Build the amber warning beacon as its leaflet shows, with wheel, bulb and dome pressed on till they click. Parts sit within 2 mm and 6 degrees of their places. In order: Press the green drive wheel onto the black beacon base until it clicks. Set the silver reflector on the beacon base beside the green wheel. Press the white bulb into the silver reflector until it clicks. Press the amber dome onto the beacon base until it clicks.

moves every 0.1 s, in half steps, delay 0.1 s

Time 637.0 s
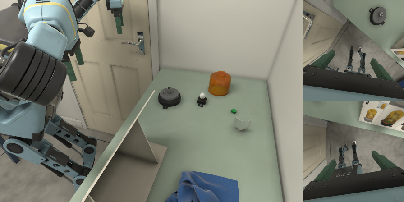C538 R427582409500600501505501400110e438543334 L459571484500600500506500400110e426535551

hold
B501499499
B505495496
B510489491
B515484486
B519479482
B523474479
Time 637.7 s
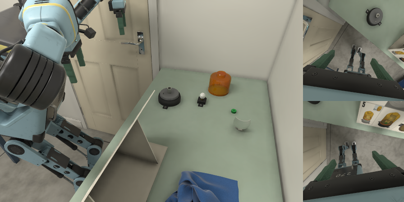C538 R430582404501600501502501400110e439543328 L464571478500600499503499400110e433535545

B526471477
B529468474
B531465471
B532464470
B533463469
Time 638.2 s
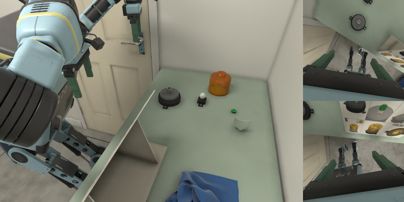C538 R442582381501600501493501400110e444543305 L483571452500600500494500400110e457535522

B533462469
B532463470
B531465471
B529468473
B526470475
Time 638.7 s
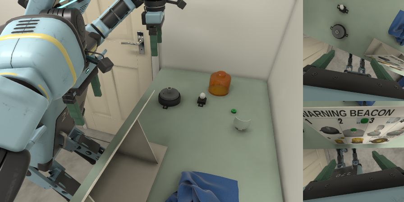C538 R452582352501600501482501402110e445543277 L501571418499600500482500402110e484535491

B523474478
B520478482
B516483486
B511488490
B506493494
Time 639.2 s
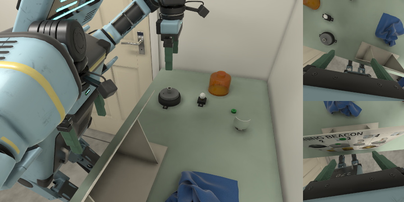C538 R458582332501600501474501403110e445543257 L512571394499600500475500403110e500535468

hold
hold
hold
hold
hold
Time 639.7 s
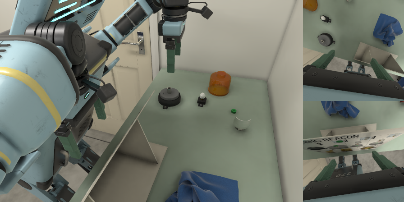C538 R458582330501600501473501404110e444543255 L512571391499600500474500403110e502535465

hold
hold
hold
L520516505500492500460
L544534512500482498460
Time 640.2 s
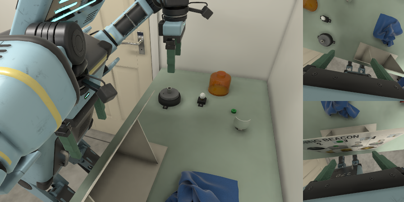C538 R458582330501600501473501404110e445543255 L513571391500600500474500403110e502535465

L569554520500472500460
L585566527500466500460
L593574529500462500468e513536513
L595576528500462500500e513534509
L594574531500462498500e515536504
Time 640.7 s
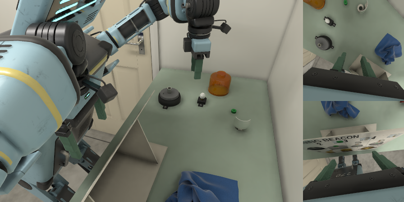C538 R458582330501600501473501404110e445544255 L534588398499600500504500400042e506543468

L594574533500460498500e516536500
L595576535500460498500
L593576537500462500500
L592576540500462500500
L592576540500460498500
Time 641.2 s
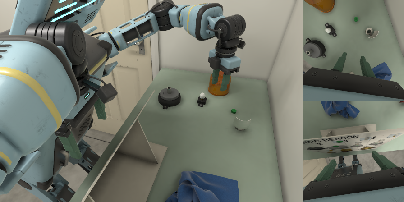C538 R458582330501600501473501404110e444543255 L559608407499600500540500408042e510554468

L590576542500460498500
L588572540500462498500
L578564535500466498500
L565554530501472498500
L546536520500480498500
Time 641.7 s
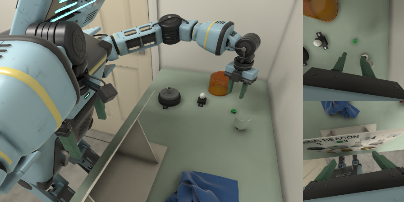C538 R458582330501600501473501404110e444543255 L582628419500600500569500427042e516566460

L527522510500488500500
L513508503
hold
hold
L500500500
hold
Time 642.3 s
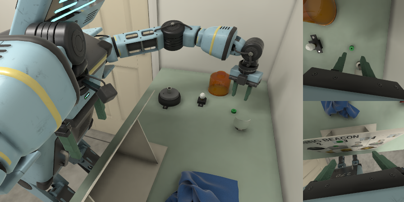C538 R458582330501600501473501404110e445543255 L587632421500600500574500433042e518571453

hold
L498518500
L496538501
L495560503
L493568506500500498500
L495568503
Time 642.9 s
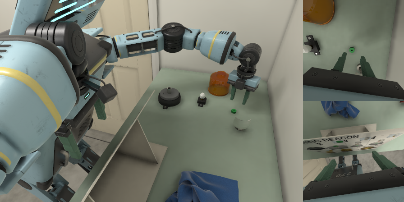C538 R458582330501600501473501404110e444543255 L586639421500600500574500433042e518574454

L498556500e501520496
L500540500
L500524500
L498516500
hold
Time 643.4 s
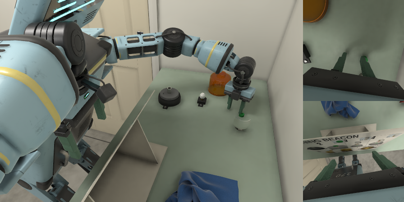C538 R458582330501600501473501404110e444543255 L585651422501600500574499433042e518579455

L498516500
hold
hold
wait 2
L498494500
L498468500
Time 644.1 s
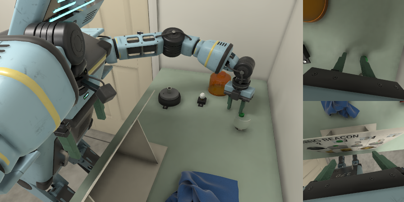C538 R458582330501600501473501404110e445543255 L585651422502600499574498433042e518579455

L500430500
L498406500
L498410500
L500428500
L500452500
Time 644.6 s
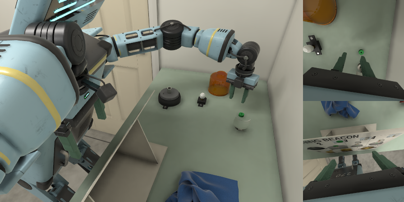C538 R458582330501600501473501404110e444543255 L585634422501600500574499433042e517570457

L500470498
L500486500
L500494500
hold
hold
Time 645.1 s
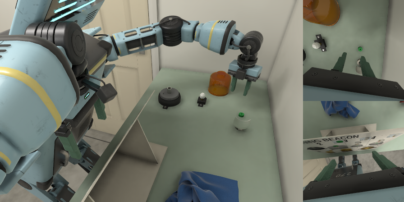C538 R458582330501600501473501404110e444543255 L585626422500600500574500433042e516567457

hold
B504495501
B510487501
B515482502
B514483501
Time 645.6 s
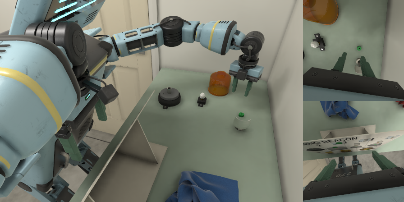C538 R459582327501600500473500404110e446543252 L586626419501600500574499433042e517567454

B508490501
hold
hold
hold
hold
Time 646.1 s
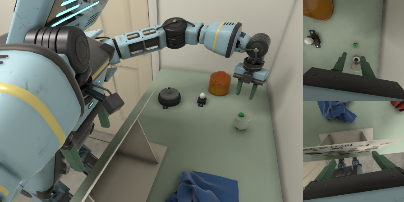C538 R461582322501600500474501404110e449543247 L588626415501600500574499433042e520567449

hold
hold
hold
hold
hold
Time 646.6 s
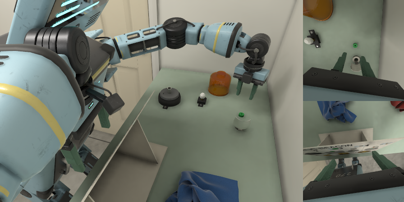C538 R462582322501600501474501404110e449543247 L588626415500600500574500433042e520567449

L508514500
L515528501
L515530501
L511522502
L504510501
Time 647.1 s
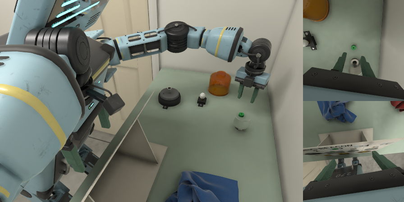C538 R462582322501600501474501404110e449543247 L591631415500600500574500433042e521570446

hold
hold
hold
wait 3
L500518500
L500540500500500502500
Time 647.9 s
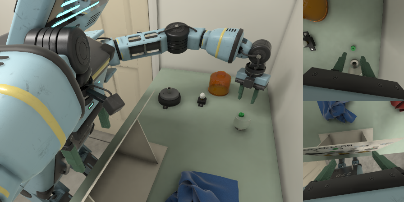C538 R462582322501600501474501404110e449543247 L591632415501600500574499433042e521571446

L500560500
L500570500
L500568500
L500556500
L500538500
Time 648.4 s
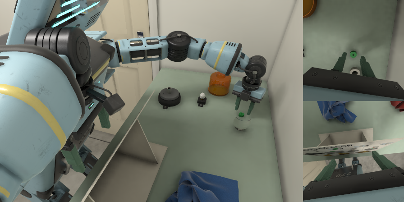C538 R462582322501600501474501404110e449543247 L591649415499600500574501433042e521579444

L500524500
L502512500
L500504500
hold
hold
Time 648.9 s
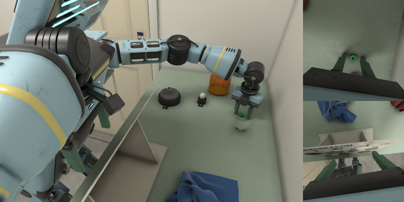C538 R462582322501600501474501404110e449543247 L591653415500600500574500433042e522582443

hold
L498500500500500500460
L498498500500500500460
L498498500500500500466
hold
hold
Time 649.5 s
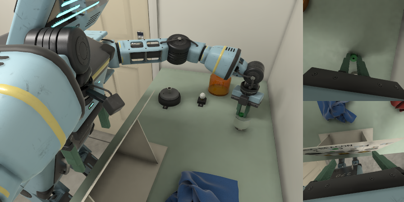C538 R462582322501600501474501404110e449543247 L591653415500600500574500433020e521582444

hold
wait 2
L496476501500494500500
L489452505500484500500
L467448516500468500500
L442460526500454500500
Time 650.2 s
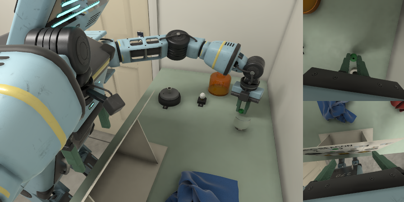C538 R462582322501600501474501404110e449543247 L589647416500600500580500440020e521578447

L428464534500446500500e465456597
L415468539498438500500e458458598
L401474542498432500500
L392478546500426502500
L388476549500422502500
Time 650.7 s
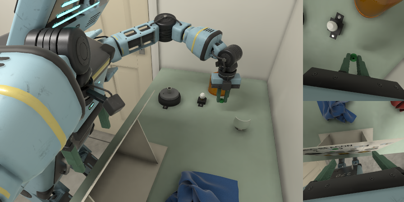C538 R462582322500600501474501404110e449544247 L566638425501600500600499492020e511568472

L385476552499422502500
L385476552499422502500
L386478549500422502500e415510576
L386478549500422502500e412518570
L384478550500422502500
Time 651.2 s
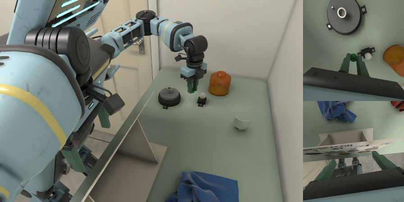C538 R462582322501600501474501404110e449543247 L535631438500600500580500561020e490568496

L389482551500422502500
L401490544500432502500
L418498536500444502500
L446508525500460502500
L473516515500474502500
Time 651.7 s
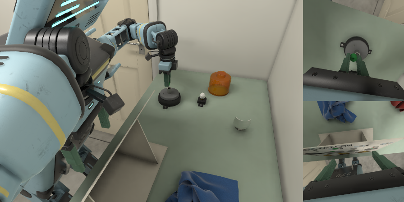C538 R462582322501600501474501404110e449543247 L509628449500600500530500595020e465580510

L489512505
hold
L500500500500500500500
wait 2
L498516500
L496532499501500498500
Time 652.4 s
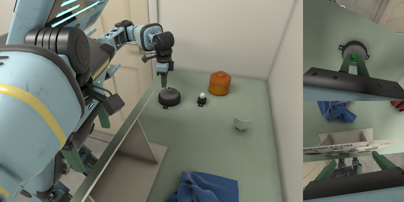C538 R462582322501600501474501404110e449543247 L507630450500600500522500598020e461582512

L495538495
L495538495
L498532499
L500524500
L500512500
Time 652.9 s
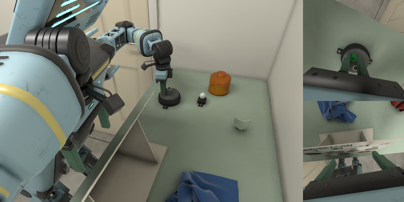C538 R462582322501600501474501404110e449543247 L506639450500600501522499598020e460582512

hold
hold
L500510500
L500520500
L500524500
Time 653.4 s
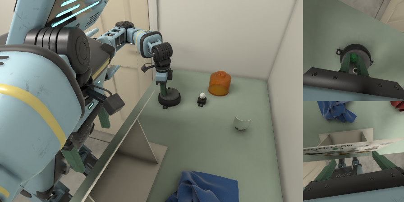C538 R462582322501600501474501404110e449543247 L506642450501600500522499598020e460582512

L500532500
hold
L500530500
hold
hold
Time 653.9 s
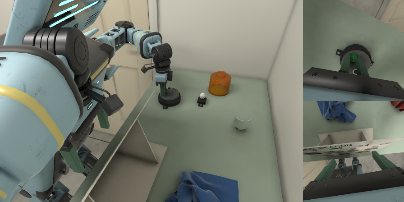C538 R461582322501600501474501404110e449543247 L505642450501600500522499597020e460582512

L500520502
R504500501 L504502501500500500500
hold
hold
hold
hold
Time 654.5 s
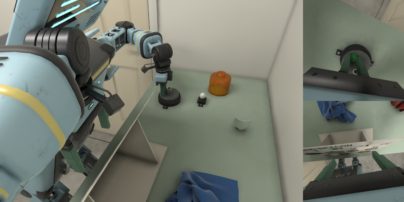C538 R462582322501600501474501404110e449543247 L506642450501600500522500597020e460583512

hold
L502500501500500500500
L502498501
hold
hold
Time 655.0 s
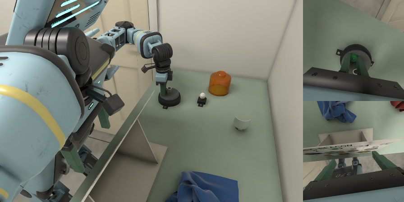C538 R462582322501600501474501404110e449543247 L506642450500600500523500597020e460583512

hold
L502500501502500501537
L502502501
hold
hold
hold
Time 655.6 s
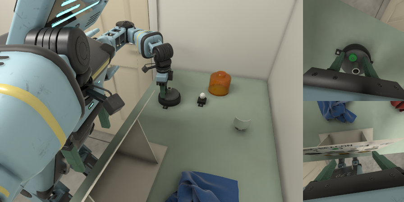C538 R462582322501600501474501404110e449543247 L506642450500600500522500597056e460582512

hold
hold
hold
L500478498500500500510
L503454495500498500500
L516440488500488500500
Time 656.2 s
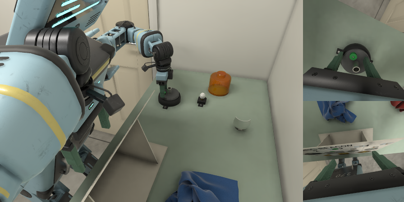C538 R462582322501600501474501404110e449543247 L506639450500600500522500598066e460582512

L535442475500474500500
L564460458500462500500
L587480442500454500500
L597494434500448500500e607452440
L599500431500448498500e596456430
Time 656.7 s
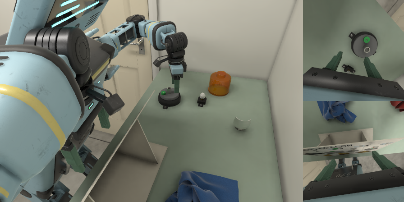C538 R462582322501600501474501404110e449543247 L522628439500600501491499600066e477574505

L599502431500448498500e589460425
L599504433500448498500
L599500433498448499500
L599502433498448499500
L600502435500448498500
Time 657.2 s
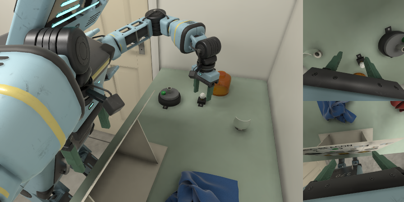C538 R462582322501600501474501404110e449543247 L549629421500600500444500583066e501565485

L600502435500448498500e559492400
L598504436500448500500
L596504436500450498500
L584504445500456498500
L568502457500464498500
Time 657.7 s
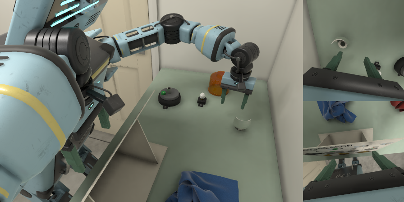C538 R462582322501600501474501404110e449543247 L575629403499600500412500548066e517565457

L549502472500476498500
L531502482500486498500
L515500494
L504500499502498500500
L500500502
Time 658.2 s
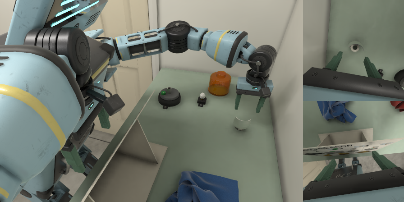C538 R462582322501600501474501404110e449543247 L585630398500600500406500533066e521568441

hold
hold
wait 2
L494518501498504500500
L488540501498508500500
L490564500
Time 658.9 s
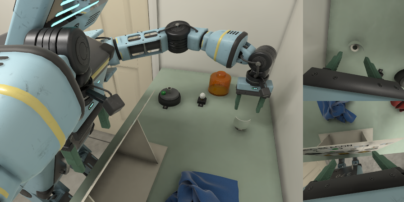C538 R462582322501600501474501404110e449543247 L584631398500600500406500534066e521568441

L496576499
L500574500
L502562500
L500544500
L500528500
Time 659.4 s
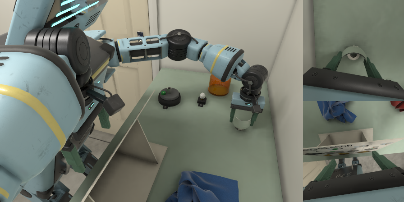C538 R462582322501600501474501404110e449543247 L583649398500600500407500536066e522577441

L500512500
hold
L500500500
hold
hold
L500500500500500500460
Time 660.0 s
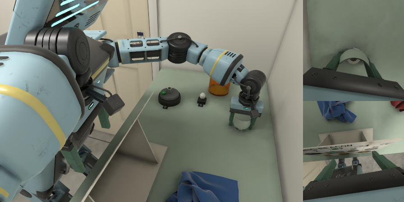C538 R462582322501600501474501404110e449543247 L583653398500600500407500536066e522579441

L500500500500500500460
L500500500500500500460
L500500500500500500460
L500500500500500500490
L500500500500500500490
L500500500500500500490
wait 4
L500482500500508500500
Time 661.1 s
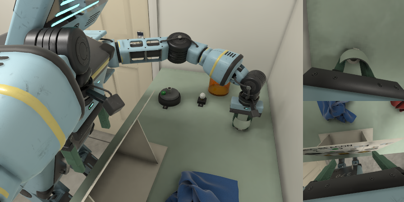C538 R462582322501600501474501404110e449543247 L583653398500600500407500536039e522579441

L497462503500520500500
L486456511500544500500
L474460521500568500500e492468545
L464468529500580500500
L458474532500582500500
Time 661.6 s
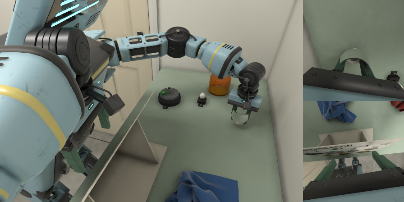C538 R462582322501600501474501404110e449543247 L580645400500600500423500563039e521574447

L457480535500584500500
L457482535500584500500
L457484535500584502500
L455486535500584502500
L455486535502584500500e475490551
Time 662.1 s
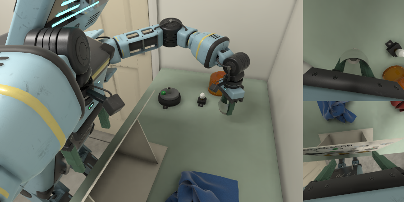C538 R462582322501600501474501404110e449543247 L568639409500600499491501600039e515570464

L455488535500584500500e473486550
L455488535500584502500e471496550
L455488535500584502500e470500548
L457486535500584500500
L455488537500584500500
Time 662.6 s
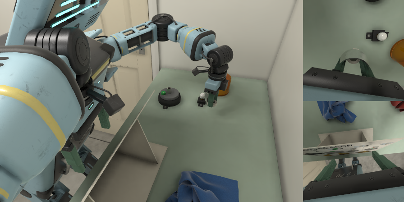C538 R462582322501600501474501404110e449543247 L556635419500600500565500576039e507569478

L455488537502584500500
L455488535502584501500
L455486535500584502500
L455488535500584500500e460500540
L455488535500584500500
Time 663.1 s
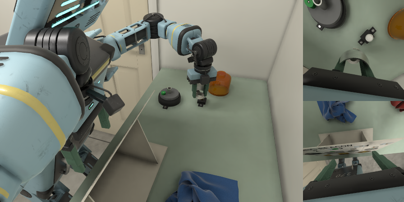C538 R462582322501600501474501404110e449543247 L543632428500600500600500507039e497570490

L455488535500584502500
L455488535500584502500
L455488535502586500500
L455488535502586500500
L455488535500584502500
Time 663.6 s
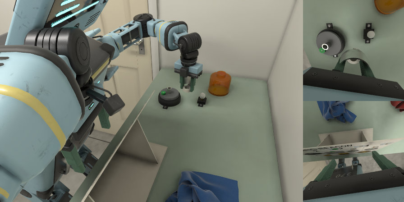C538 R462582322501600501474501404110e449543247 L531628438501600500575499433039e485572500

L455490537500584502500
L455494537500584500500
L455498535502584500500
L456504533502582501500
L465514527500572502500
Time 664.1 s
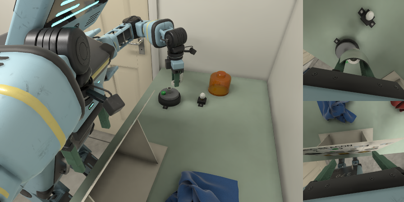C538 R462582322501600501474501404110e449543247 L518626448501600499505499400039e471577508

L477524518500556500500
L490528509500532500500
L497526503500512500500
L500514500
L500504500
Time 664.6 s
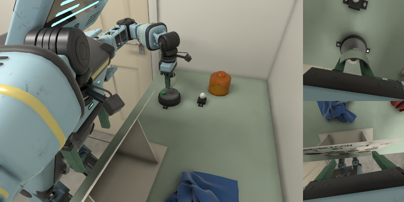C538 R462582322501600501474501404110e449543247 L513632452500600499463499407039e463579511

hold
hold
hold
L500502500499500494500
L499506502495500487500
L497508503494500483500
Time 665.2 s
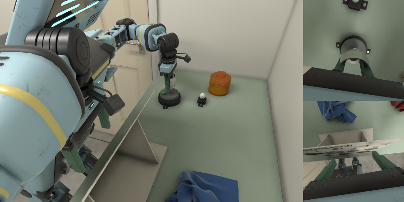C538 R462582322501600501474501404110e449543247 L513633452503600499463500407039e462579511

L496510501494500483500
L498508500495500489500
L500506500
L504506499
L504504499
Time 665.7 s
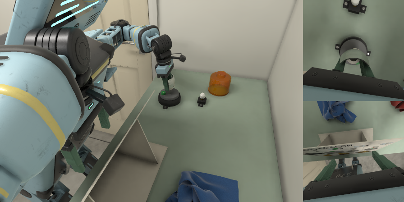C538 R462582322501600501474501404110e449543247 L512635452513599495463500407039e454581513

L504504499
L506502499500500502500
L504502499503500505500
L504502499504500509500
L502506500506500515500
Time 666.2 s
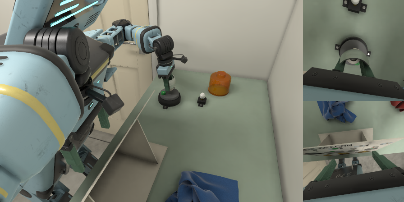C538 R462582322501600501474501404110e449543247 L513636452510599496463500407039e457580513

L502506500508500517500
L502504500505500511500
hold
hold
L500510500
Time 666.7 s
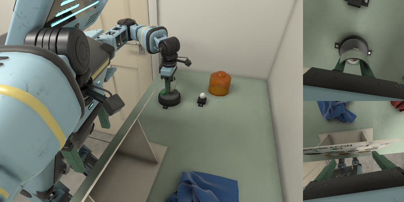C538 R462582322501600501474501404110e449543247 L513637452500600500463500407039e464579511

L500520500
L500522500
L500520500
L502514500
L502508500
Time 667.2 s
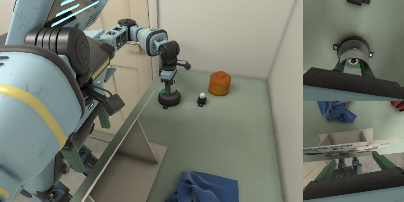C538 R462582322501600501474501404110e449543247 L513641452500600500463500407039e464580511

L502506500
hold
hold
L500504500502500500515
L500500500
L500498500500500500500
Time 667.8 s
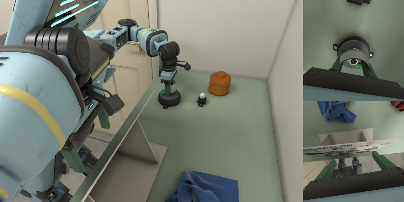C538 R462582322501600501474501404110e449543247 L513642452500600501463500407054e464580511

hold
hold
hold
hold
L500476500500500500490
L500450500
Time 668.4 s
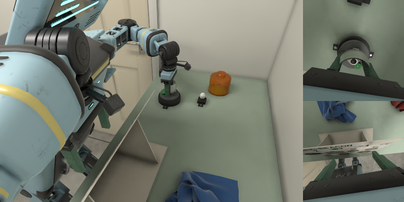C538 R462582322501600501474501404110e449543247 L513641452500600500463500407054e464580511

L500424500
L504410499
L523424494
L549454490
L580490483
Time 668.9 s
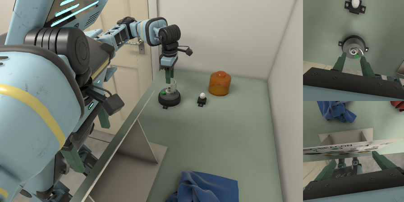C538 R462582322501600501474501404110e449543247 L515623452500600500463500407044e466578510

L602516480e580482465
L610530478e580482456
L608530481
L594528482
L577524486
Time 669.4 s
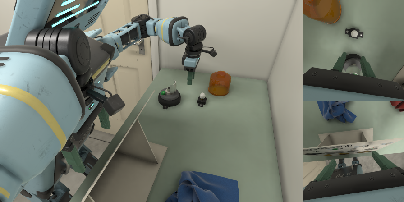C538 R462583322501600501474501404110e449543247 L541626447499600500463500407044e486574500

L553518490
L534510494
L516504498
hold
hold
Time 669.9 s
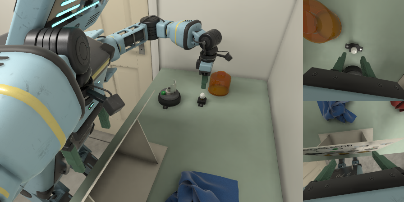C538 R462582322501600501474501404110e449543247 L554629444500600500463500407044e495574493

hold
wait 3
L498524499
L495548497
L495566497
L498568499498500500500
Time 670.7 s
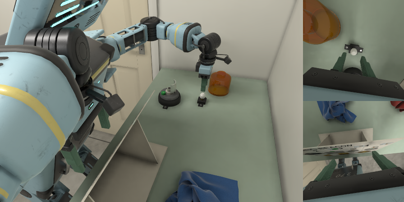C538 R462582322501600501474501404110e449543247 L553634444500600500463500407044e494575493

L498554499
L500534500e500502500
L500516500
hold
hold
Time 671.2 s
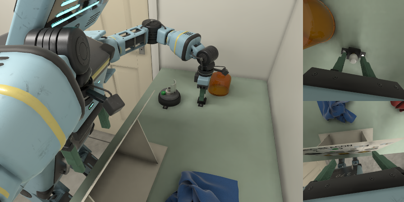C538 R462582322501600501474501404110e449543247 L553647444500600500463500407044e495578493

hold
L500500500
hold
hold
L500500500500500500460
L500500500500500500460
L500500500500500500463
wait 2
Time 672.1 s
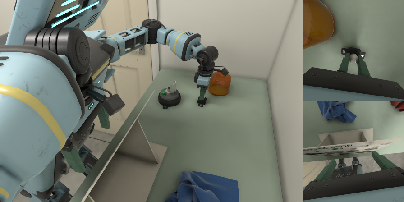C538 R462582322501600501474501404110e449543247 L553647444500600500463500407024e495578493

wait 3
L500476500
L496448501
R500500500 L475424506
L449414512
L424418518
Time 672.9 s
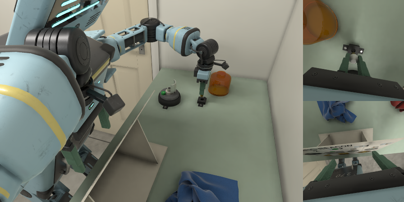C538 R462582322501600501474501404110e449543247 L551637444500600499463500407023e493576495

L404430521
L394440521
L392448521
L400464520
L414488518
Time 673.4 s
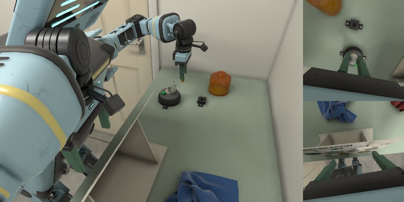C538 R462582322501600501474501404110e449543247 L526618449501600500463500407023e475575506

L445524511
L476554504
L494554501
L500536500
L500516500
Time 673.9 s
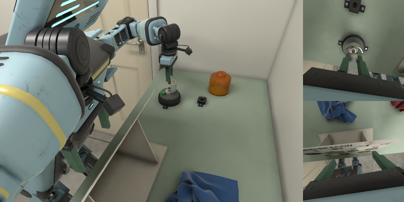C538 R462582322501600501474501404110e449543247 L513624452500600500463500407023e464578511

hold
hold
L500500500
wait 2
L500512500502500500500
L500524500
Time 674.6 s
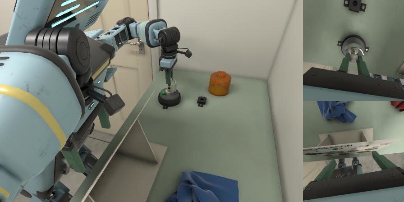C538 R462582322501600501474501404110e449543247 L513627452500600500463500407023e464578511

L501524498
L500518500
L500510500
hold
hold
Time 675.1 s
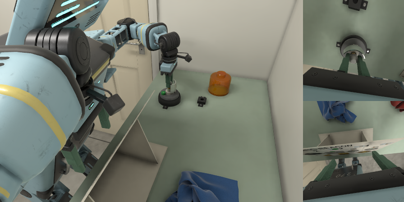C538 R462582322501600501474501404110e449543247 L513631452500600500463500407023e464579511

L500508500
L500516500
L500520500
L500520500
L500526500500500500500
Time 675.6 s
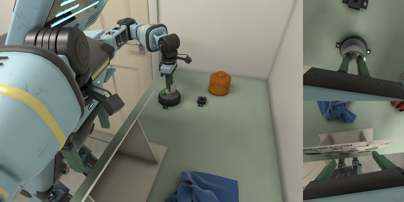C538 R462582322501600501474501404110e449543247 L513633452500600500463501407023e464579511

L500532500
L500534500
hold
hold
L500520500
L500508500
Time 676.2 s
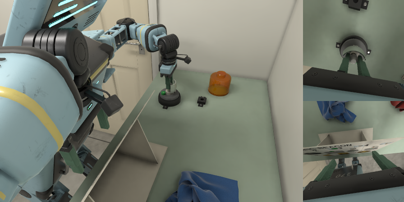C538 R461583321501600501474501404110e449543247 L513634452502600501463501407023e464579511

L500502500
L500496498
hold
hold
hold
L500498498500500500519
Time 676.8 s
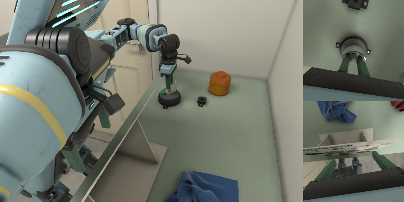C538 R462582322501600501474501404110e449543247 L513634452501600500463500407023e463579511

L500500498
hold
hold
hold
hold
hold
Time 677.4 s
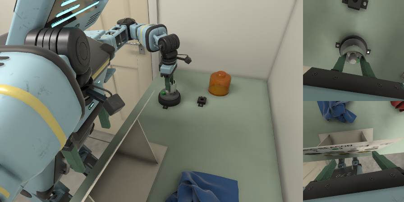C538 R462582322501600501474501404110e449543247 L513634452501600500463500407042e464579511

L500476500500500500526
L504450501
L517434504500496500500
L537434508500490502500
L574450516500486502500
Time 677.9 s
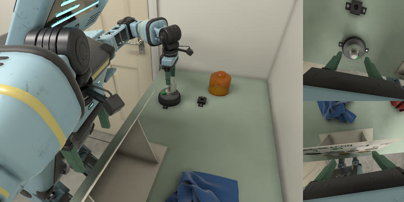C538 R462582322501600501474501404110e449543247 L516622452501600500465500406068e465578510

L604472521500484500500e558482476
Re498498499 L619486523500482500500e562476469
L621492525502482500500
L621494527501482498500
L621494525500480498500
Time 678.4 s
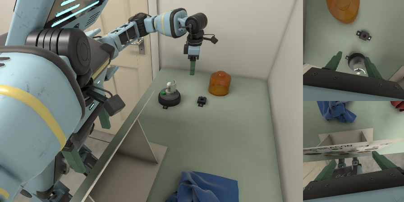C538 R462583322501600501474501404110e448543247 L544616458499600500480500402068e481573503

L619496525500480498500
L617498526501482498500
L604498523501484498500
L586498517502488500500e553484436
L560498512501492498500
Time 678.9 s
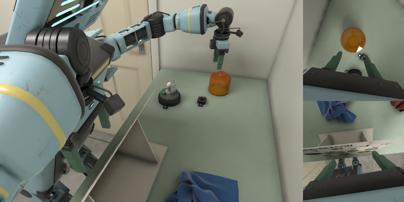C538 R462582322501600501474501404110e448543247 L574615465500600499497499400068e499570488

L537498510501494498500
L518502506
hold
hold
hold
hold
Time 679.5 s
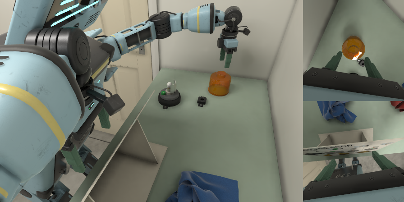C538 R462582322501600501474501404110e448543247 L581614467500600500500500400068e506568480

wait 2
L496522499
L493546497
L494562499
L496562499
L496550499
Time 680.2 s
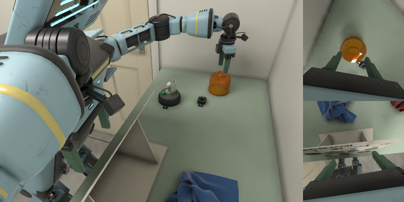C538 R462582322501600501474501404110e448543247 L580623466500600500500500400068e505571482

L498532500
L500516500
hold
hold
hold
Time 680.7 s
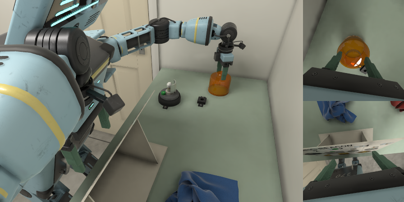C538 R462582322501600501474501404110e448543247 L580631466500600500500500400068e504574483

hold
L500500500498500500495
L500502500
L500502500500500500495
L500502500500500500495
L500500500500500500495
L500500500500500500495
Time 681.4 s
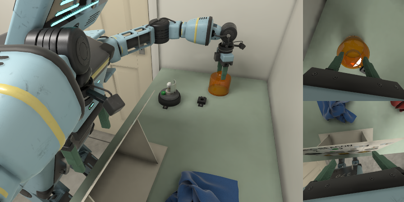C538 R462582322501600501474501404110e448543247 L580631466500600500500500400058e504574482

L500500500500500500495
L500500500500500500495
L500500500500500500495
L500500500500500500495
hold
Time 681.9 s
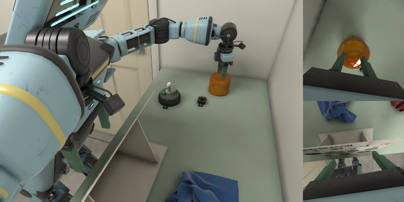C538 R462582322501600501474501404110e448543247 L580631466500600500500500400048e504574482

L500496500500500500495
L498476499
L492450492
L468434469
L442432444500502500500
L426438429500504500500
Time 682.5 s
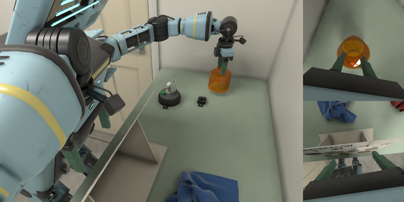C538 R462582322501600501474501404110e448543247 L577622463500600500500500400047e503571484

L419448425500504502500e477478524
L410452431
R500500500 L402454443500502502500
L393454466498504500500
L388456487
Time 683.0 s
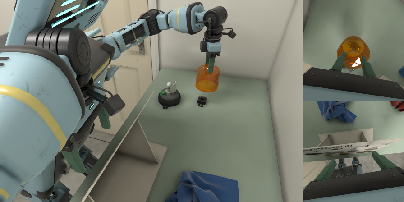C538 R462582322500600501474501404110e448543247 L554607445501600500497501400047e495567492

L385458511500502502500
L387462527500504502500
L389472536
L398486538
L426520528500502502500
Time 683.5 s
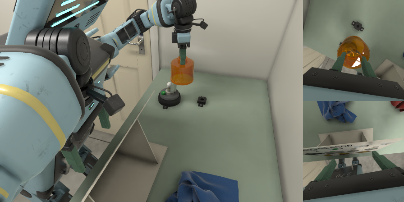C538 R462583322501600501474501404110e449543247 L524597448501600500494500400047e479570504

L459552516
L483574506
L497576503
L500558500
L500536500
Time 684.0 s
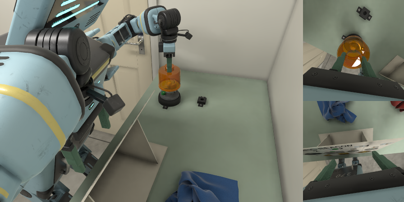C538 R462583322501600501474501404110e448543247 L513611452500600500493500400047e467576510

L500516500
L500504500
hold
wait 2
L500512500
L500526500
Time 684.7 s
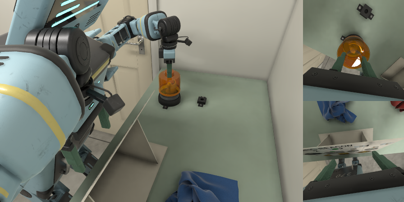C538 R462582322501600501474501404110e449543247 L513616452500600500493500400047e466577510

L500526500
L500518500
L500510500
hold
hold
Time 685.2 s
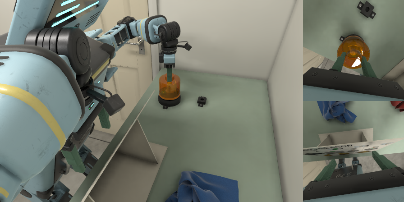C538 R462582322501600501474501404110e449543247 L513621452500600500493500400047e465578510

hold
L500506500
L500514500
L500516500
L500520500
L500526500
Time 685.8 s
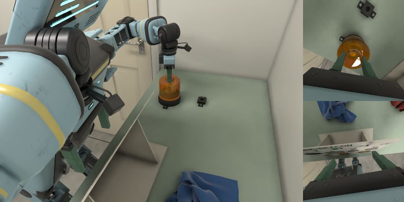C538 R462582322501600501474501404110e449543247 L513622452500600500493500400047e464578511

L500532500
L500532500
hold
hold
hold
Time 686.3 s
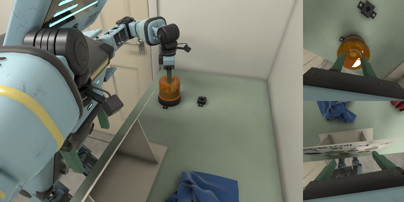C538 R461583322501600501474501404110e449543247 L513623452501600500493500400048e464578511

L500516500
L500506500
L500500500
L500494498
hold
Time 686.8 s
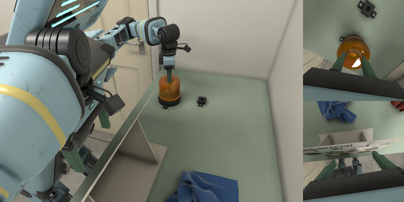C538 R462582322501600501474501404110e449543247 L513623452501600500493500400047e464578511

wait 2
L500498500500500502523
L500500500
hold
L500502500
hold
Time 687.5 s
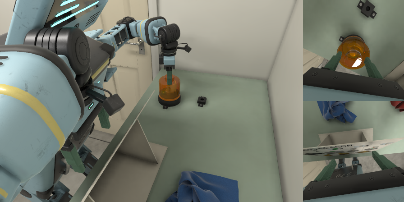C538 R462582322501600501474501404110e448543247 L513623452500600500493500400070e464578511

hold
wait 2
L500476500
L500450500
L500434500
L500432500
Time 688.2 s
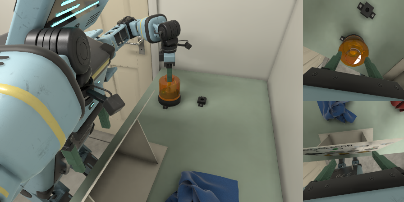C538 R462582322501600501474501404110e449543247 L513618452500600500493500400070e465577510

L500446500
L500466500
L500484500
hold
hold
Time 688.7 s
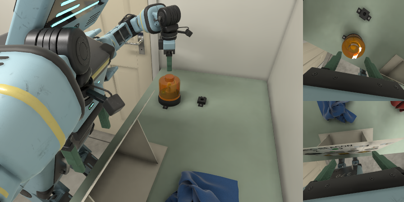C538 R462582322501600501474501404110e449543247 L513606452500600500493500400070e468575509

hold
hold
hold
hold
hold
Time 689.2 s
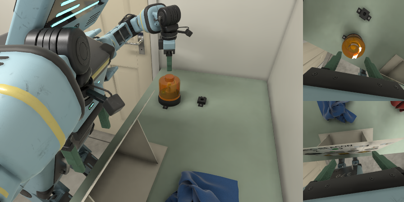C538 R462582322501600501474501404110e449543247 L513606452500600500493500400070e468575509

hold
hold
hold
hold
hold
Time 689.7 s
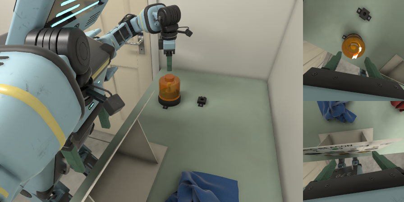C538 R462582322501600501474501404110e449543247 L513606452500600500493500400070e468575509

done
